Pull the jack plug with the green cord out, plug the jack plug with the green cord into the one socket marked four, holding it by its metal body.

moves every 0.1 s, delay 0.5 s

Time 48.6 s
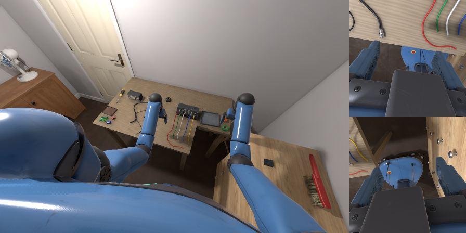C555 R594670349500600500595500468094e573635276 L476689370500600500595500468094e463647293

hold
B501502500
B504506501
B507512501
B511518501
B515524502
B518529503
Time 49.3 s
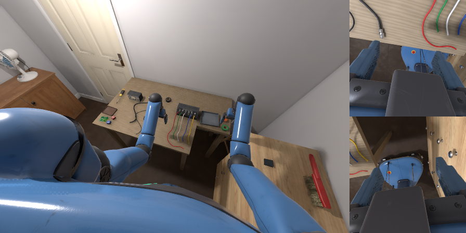C555 R594670349500600500595500468094e573635276 L476689370500600500595500468094e463647293

B521534503
R499500501 B524539503
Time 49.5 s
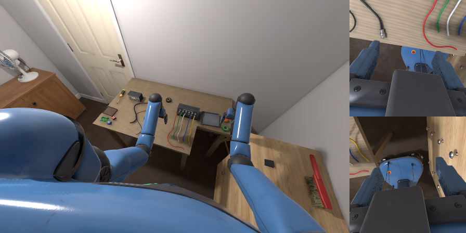C555 R594670350500600500595500468094e572635277 L475689370500600500595500468094e462647294

B526543504
B528546504
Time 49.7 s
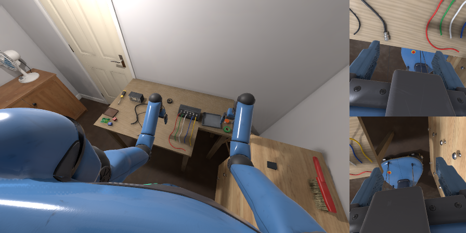C555 R594670350500600500595500468094e574635275 L475689370500600500595500468094e463647293

B530549505
B532552505
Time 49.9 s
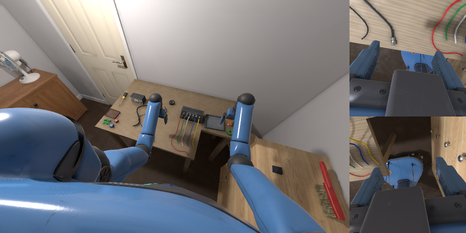C555 R594670349500600500595500468094e575635274 L476689370500600500595500468094e464647291

B533554505
B533554505
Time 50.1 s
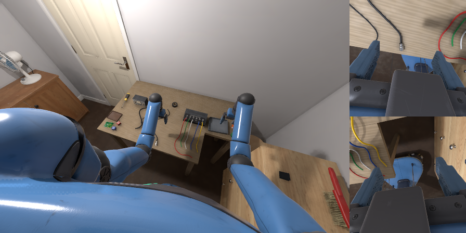C555 R594671349500600500595500468094e575635274 L476689370500600500595500468094e464647291

B533555505
L500499499 B533554504
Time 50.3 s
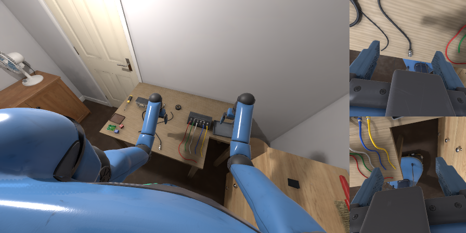C555 R594670349500600500595500468094e575635274 L476689370500600500595500468094e464647291

B532553504
B531551505
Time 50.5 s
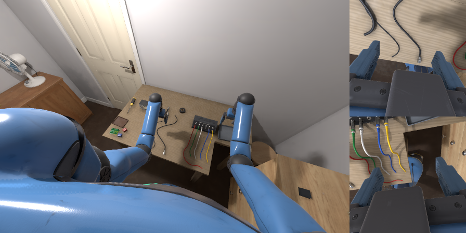C555 R594670349500600500595500468094e576635273 L476689370500600500595500468094e465647290

B530549505
B528546504
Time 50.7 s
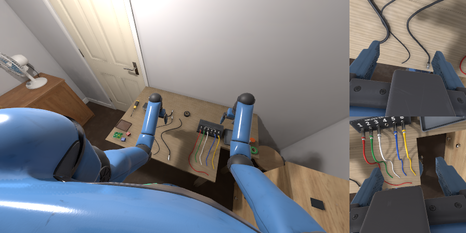C555 R594671349500600500595500468094e576635272 L476689370500600500595500468094e465647290

B526543504
B524538504
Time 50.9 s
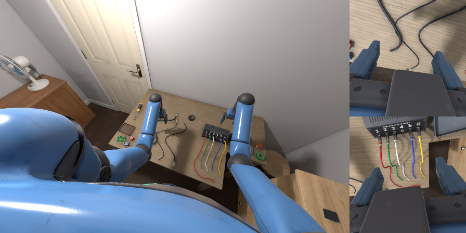C555 R594670349500600500595500468094e576635273 L476689370500600500595500468094e465647290

B521534503
B517529502
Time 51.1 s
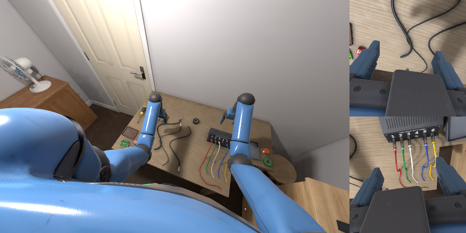C555 R594670349500600500595500468094e574635275 L476689370500600500595500468094e463647292

B514523502
B511517502
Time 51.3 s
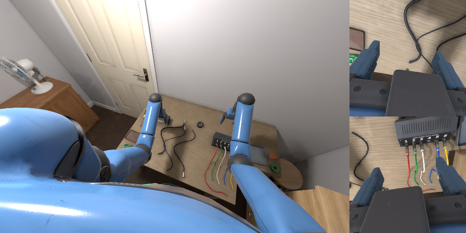C555 R594671349500600500595500468094e574635275 L476689369500600500595500468094e463647292

B507511501
B503506500
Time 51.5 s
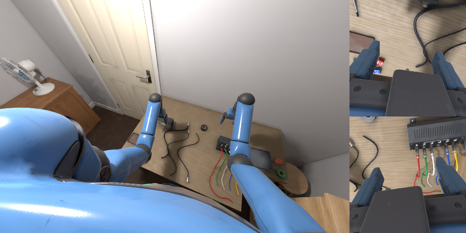C555 R594670349500600500595500468094e576635273 L476689369500600500595500468094e465647290

hold
hold
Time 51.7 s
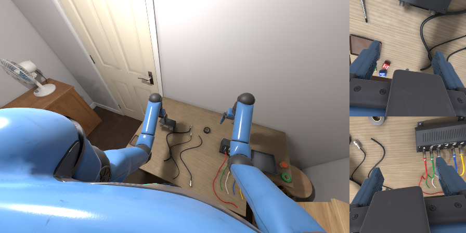C555 R594671349500600500595500468094e575635274 L476689369500600500595500468094e464647291

hold
hold
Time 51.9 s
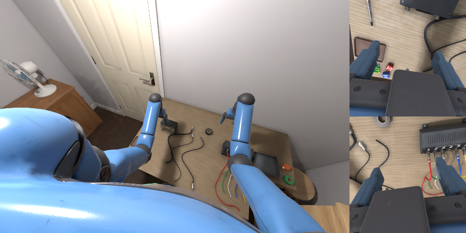C555 R594670349500600500595500468094e575635274 L476689369500600500595500468094e464647292

hold
R503506495499500500460
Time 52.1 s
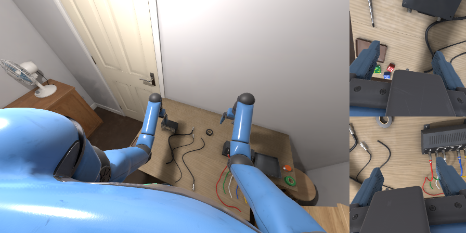C555 R594671349500600500595500468094e574635275 L476689370500600500595500468094e463647292

R508514488497501501460
R514522480496501502460
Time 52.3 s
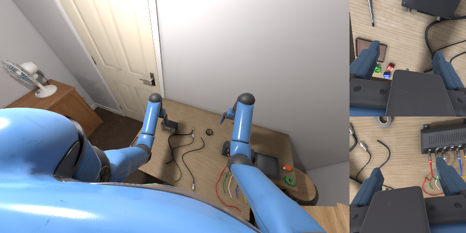C555 R594670349500600500595500468094e573635276 L476689370500600500595500468094e462647293

R518527474496501502500
R519531470495501502460
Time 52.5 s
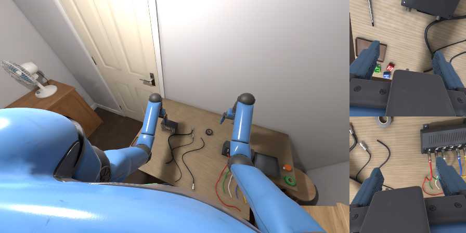C555 R594670349500600500595500468094e573635276 L476689370500600500595500468094e462647293

R520532470494502501460
R519533471494502501466
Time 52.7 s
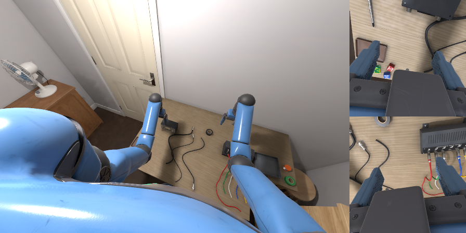C555 R595672347500600499595500467094e574636275 L476689370500600500595500468094e463647292

R518533471494501502500
R518534471494501502500
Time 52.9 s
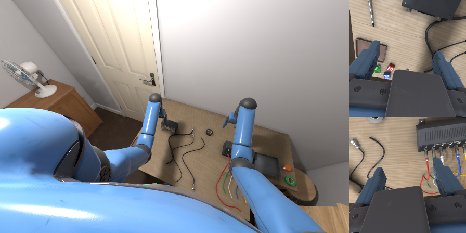C555 R599678343498600496594500467077e575637273 L476689370500600500595500468094e463647293

R517534472494501502500
R512534476495501502500
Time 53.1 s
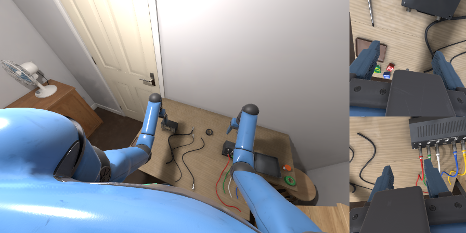C555 R602685336496600491594500466048e576639269 L476689370500600500595500468094e462647293

R507532482496501501500
R502525489497501501500
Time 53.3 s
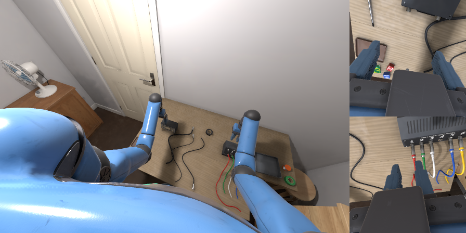C555 R607692330495599487593500464021e577641266 L476689370500600500595500468094e462647293

R499516494498501500500
R499507498
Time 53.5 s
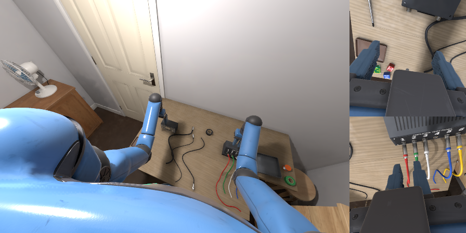C555 R611700323493598482593500464021e579642263 L476689370500600500595500468094e463647293

R499502499499500500500
hold
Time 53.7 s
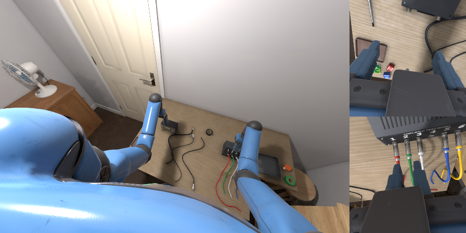C555 R613708319491597479593500463021e580643262 L476689370500600500595500468094e462647293

hold
hold
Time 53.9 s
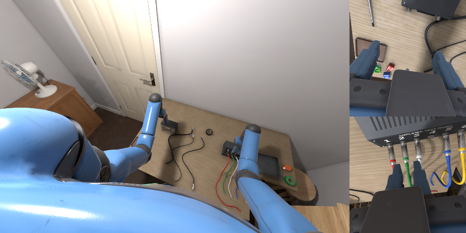C555 R613713317490597477593500462021e580642261 L476689370500600500595500468094e462647293

R500500500
R499503501
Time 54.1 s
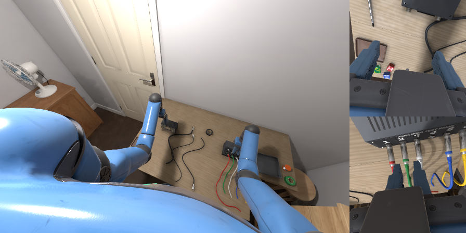C555 R613714316491597476592500462021e581642261 L476689370500600500595500468094e463647293

R498508501501500500500
R498513500
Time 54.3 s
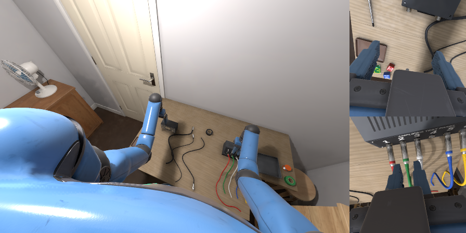C555 R613714316490597476592500462021e581642262 L476689370500600500595500468094e463647293

R498517499
R498517499
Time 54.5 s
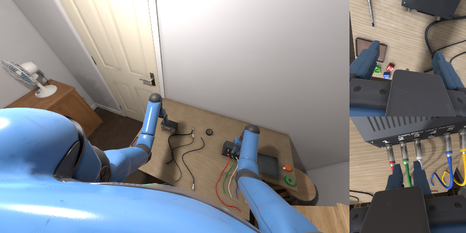C555 R613714316490597476592500462021e580642262 L476689370500600500595500468094e462647293

R498516498
R498514497
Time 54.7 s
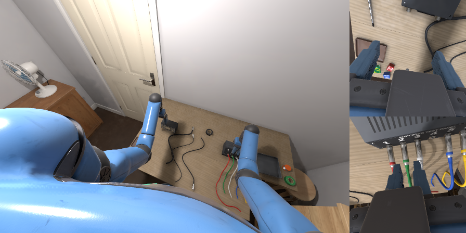C555 R613715317491597476592500462021e581642262 L476689370500600500595500468094e463647293

R498512497
R499510497
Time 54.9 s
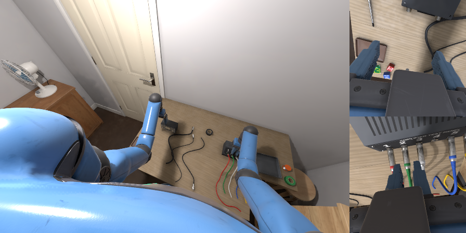C555 R612718316490597476592500462021e581642262 L476689370500600500595500468094e463647293

R499508498
R500505499
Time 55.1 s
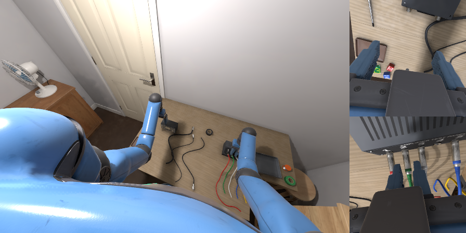C555 R612723316490597476592500462021e581641263 L476689370500600500595500468094e462647293

hold
hold
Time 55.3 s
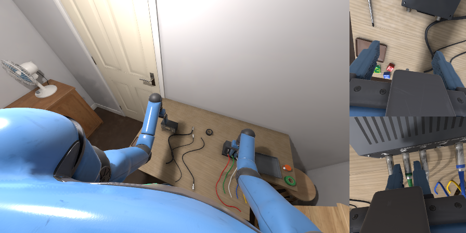C555 R611725315490597476592500462021e581641263 L476689370500600500595500468094e462647293

R500500499500500500479
hold
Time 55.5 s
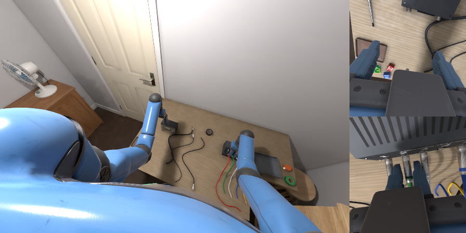C555 R611727315490597476592500462021e581641264 L476689370500600500595500468094e463647293

hold
hold
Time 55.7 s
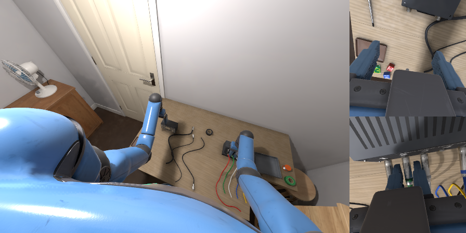C555 R611728315490597476592500462021e581641264 L476689370500600500595500468094e463647293

hold
hold
hold
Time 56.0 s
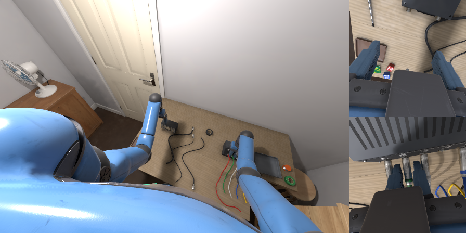C555 R611728315490597476592500462021e581641264 L476689370500600500595500468094e463647293

hold
R499498498
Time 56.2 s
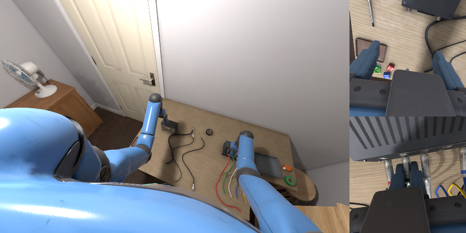C555 R611728315490597476593500462011e581641264 L476689370500600500595500468094e463647293

R498495496
R497493494
R496490492
R495487489
R495484487
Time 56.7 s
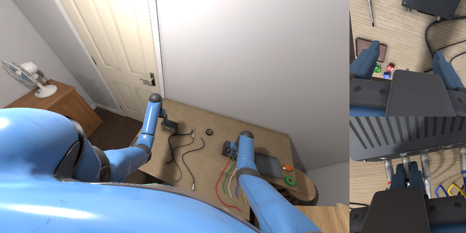C555 R611728315490597476593500462011e581641264 L476689370500600500595500468094e463647293

R495485486
R495488489
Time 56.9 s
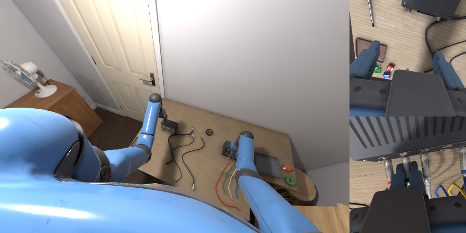C555 R611728314491597477592500462011e580642262 L476689369500600500595500468094e462647292

R497494493
hold
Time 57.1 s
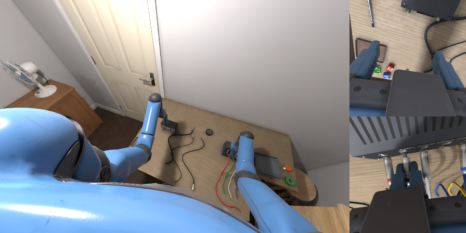C555 R610727313490597477592500462011e579643259 L475689369500600500595500468094e462647292

hold
hold
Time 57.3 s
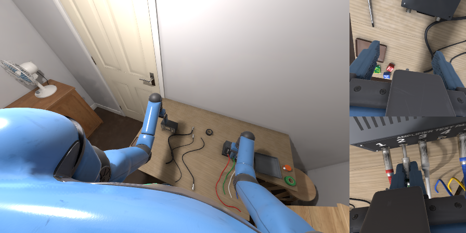C555 R609724310490597476593500462011e578645257 L476689370500600500595500468094e462647292

hold
R501492502
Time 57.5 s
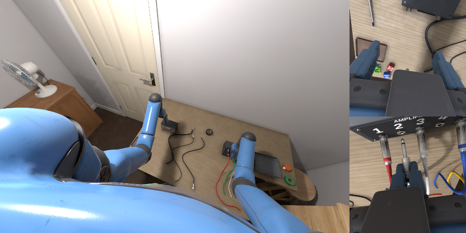C555 R609721309491597477592500462011e577647254 L476689370500600500595500468094e463647293

R503486504
R507485505
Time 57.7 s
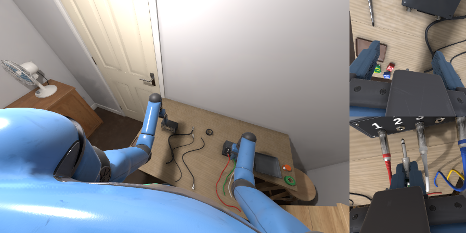C555 R608721308490597476592500462011e576647253 L476689370500600500595500468094e463647293

R511487505
R517490501
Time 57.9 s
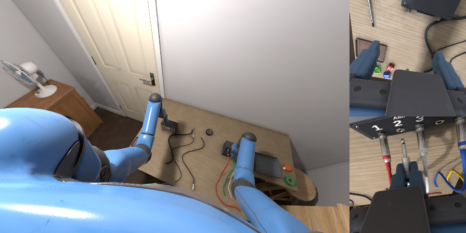C555 R608721307490597476592500462011e576647253 L476689370500600500595500468094e462647292

R521495496
R522499491
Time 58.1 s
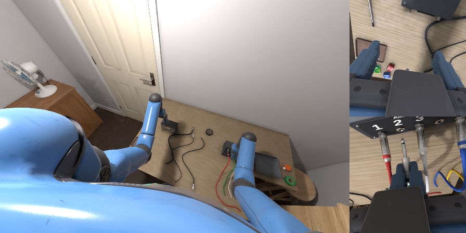C555 R609719309491597477592500462011e576647254 L476689370500600500595500468094e463647293

R521502489
R515509489
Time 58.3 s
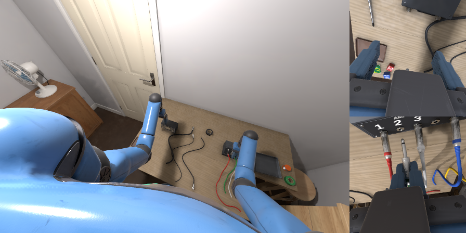C555 R610716309491597477592500462011e577647254 L476689370500600500595500468094e463647293

R508514490
R503515493
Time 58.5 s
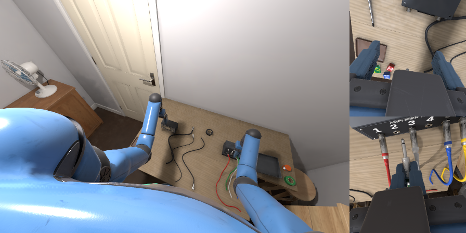C555 R613714310490597476592500462011e579646255 L476689370500600500595500468094e463647293

R500513496
R500509498
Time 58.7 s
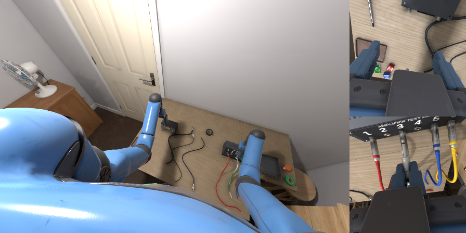C555 R618714308490597476592500462011e581645255 L476689370500600500595500468094e462647293

R500505499
R500502500
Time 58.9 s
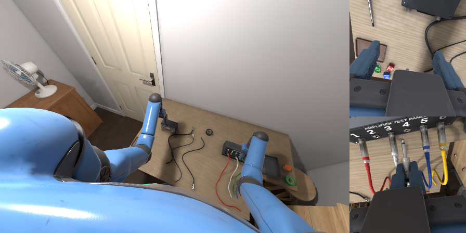C555 R622716306490597476592500462011e582645255 L476689370500600500595500468094e462647293

hold
hold
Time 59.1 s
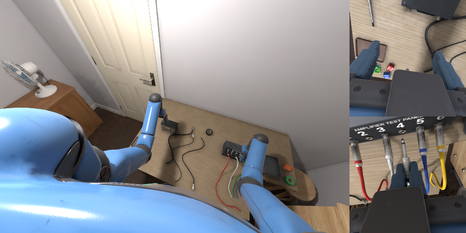C555 R622719304490597476592500462011e582645255 L476689370500600500595500468094e462647293

R500501501
R501502503
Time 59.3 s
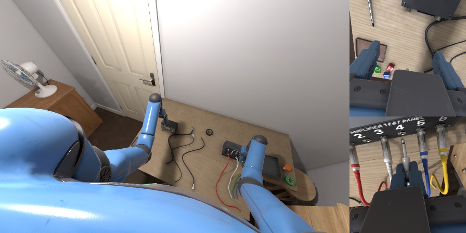C555 R622721303490597476592500462011e582645254 L476689370500600500595500468094e463647293

R501503504
R502504504
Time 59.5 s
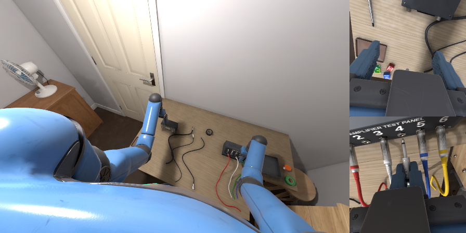C555 R623722303490597476592500462011e583645255 L476689370500600500595500468094e462647293

R502505505
R502506506
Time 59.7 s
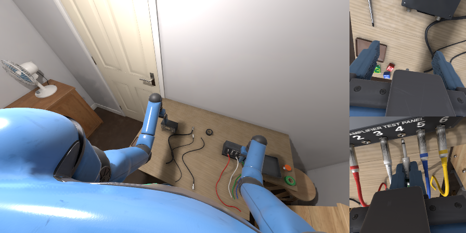C555 R623722303490597476592500462011e583645255 L476689370500600500595500468094e462647293

R503508507
R504509508
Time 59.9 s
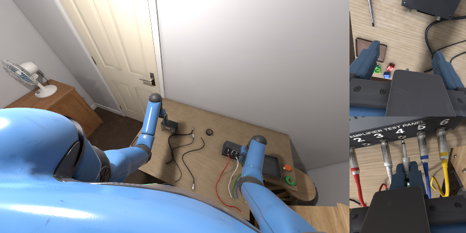C555 R623723304490597476592500462011e583644256 L476689370500600500595500468094e463647293

R504509509
R504509509
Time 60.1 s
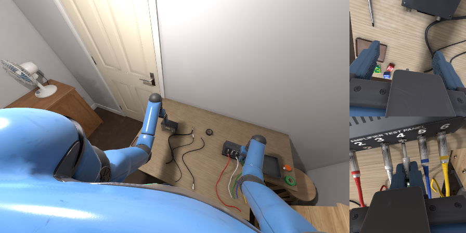C555 R623724305490597476593500462011e584644257 L476689370500600500595500468094e463647293

R504509509
R503508507
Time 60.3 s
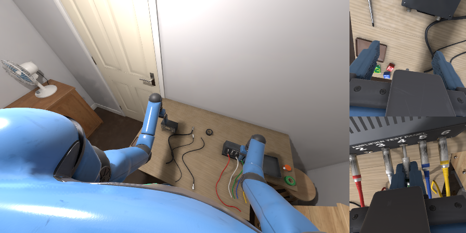C555 R624725307490597476592500462011e585642259 L476689370500600500595500468094e463647293

R502506505
R502505504
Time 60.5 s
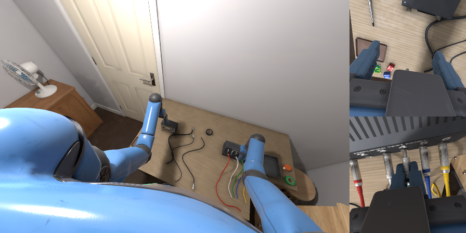C555 R625727308490597476592500462011e588640262 L476689370500600500595500468094e463647293

R501502502
R500499499
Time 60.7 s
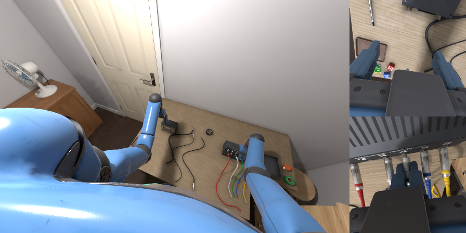C555 R626728310490597476592500462011e590638265 L476689370500600500595500468094e463647294

R500498499
hold
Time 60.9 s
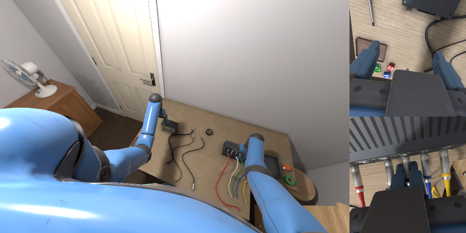C555 R626728310490596476592500462011e591637267 L476689370500600500595500468094e463647294

hold
hold
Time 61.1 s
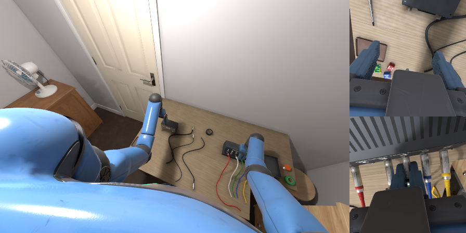C555 R626728310490597476592500462011e590637266 L476689370500600500595500468094e463647294

R500498500501500500510
hold
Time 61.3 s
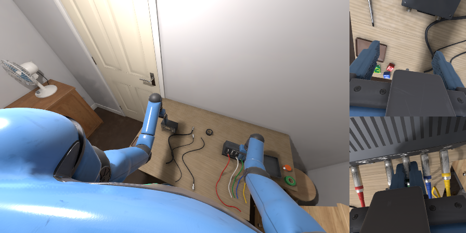C555 R624728308490597476592500462011e587639263 L475689370500600500595500468094e462647292

R500498500500500500500
hold
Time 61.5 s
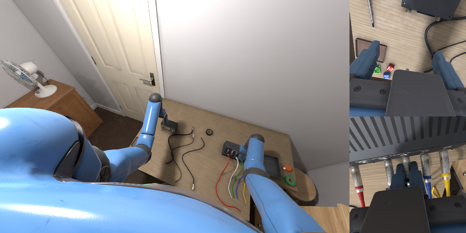C555 R625728309490597476592500462011e588639263 L476689370500600500595500468094e462647292

hold
R499500499
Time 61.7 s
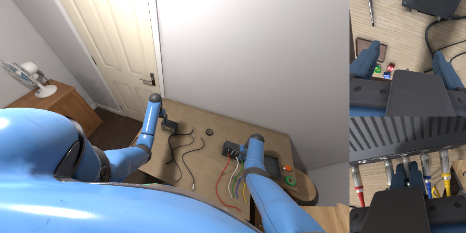C555 R625728309490597476592500462011e588639263 L476689370500600500595500468094e462647293

R499500499
R500494501
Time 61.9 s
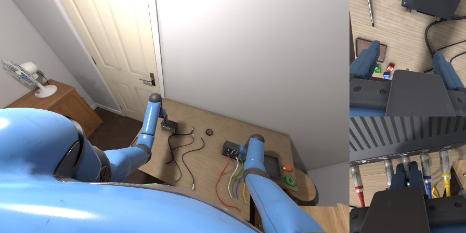C555 R625728309490597477592500462011e588639263 L476689370500600500595500468094e462647293

R501486503
R503477506501500500500
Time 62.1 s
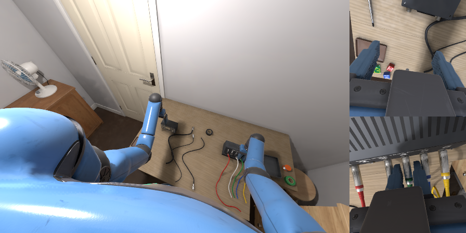C555 R625728309490597477592500462021e588639263 L476689370500600500595500468094e463647293

R503470508502500499540
R504465509504500498540
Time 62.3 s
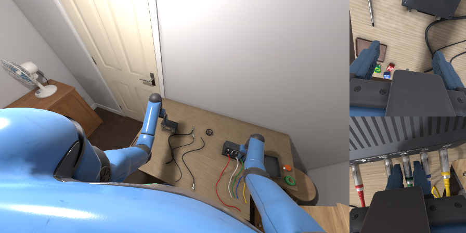C555 R625728309490597477592500462021e588639263 L476689370500600500595500468094e463647293

R504463509505500498540
R504468508505500498540
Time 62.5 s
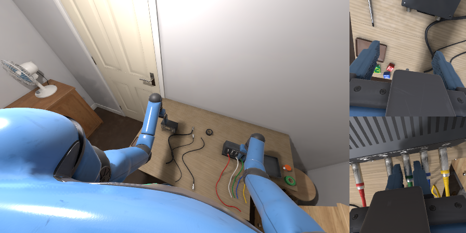C555 R625726309490597477592500462021e588639263 L476689370500600500595500468094e462647293

R503477507504500498540
R501488504502500499540
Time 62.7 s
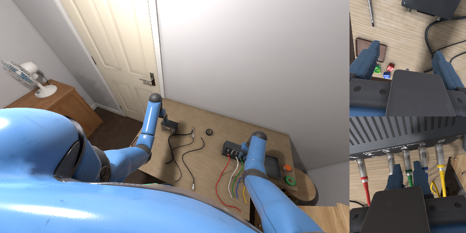C555 R626720311491597478592500462021e587640262 L476689370500600500595500468094e462647293

R500496501501500500540
R500499500500500500533
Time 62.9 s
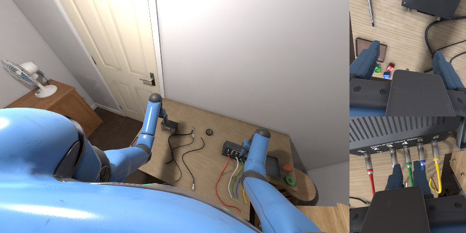C555 R627712313492598481593500462021e586641260 L476689370500600500595500468094e463647293

hold
hold
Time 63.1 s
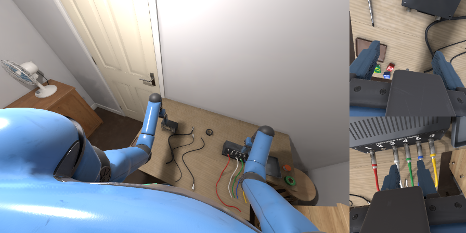C555 R627706315494599485593500462040e585642259 L476689370500600500595500468094e463647293

hold
R500500500
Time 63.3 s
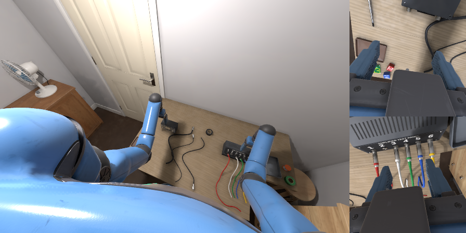C555 R627704315494599486593500462064e585643258 L476689370500600500595500468094e463647293

hold
hold
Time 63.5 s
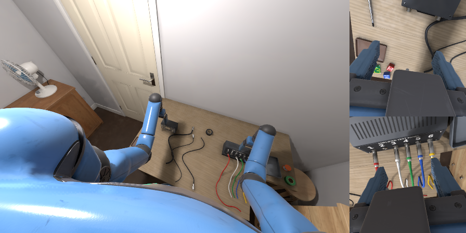C555 R627704315495599486593500462086e584643258 L476689370500600500595500468094e463647293

hold
hold
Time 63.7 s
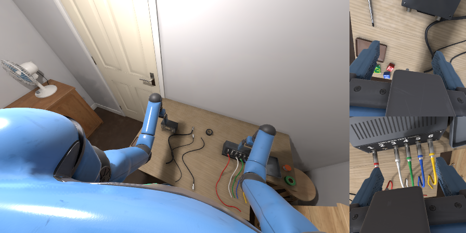C555 R627704315495599486593500462094e585643258 L476689370500600500595500468094e463647293

hold
hold
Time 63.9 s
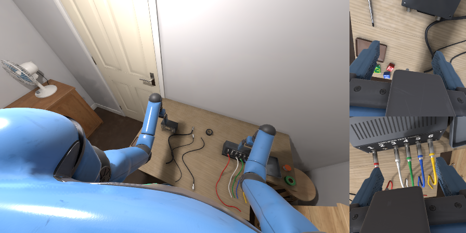C555 R627704316495599486593500462094e585643258 L476689370500600500595500468094e463647293

hold
hold
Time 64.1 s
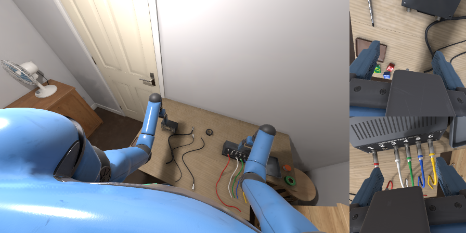C555 R627704316495599486593500462094e585643258 L476689370500600500595500468094e463647293

hold
hold
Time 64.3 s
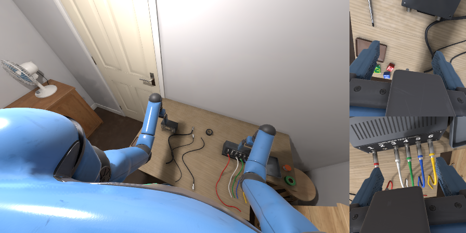C555 R627704316495599486593500462094e585643258 L476689370500600500595500468094e463647293

done
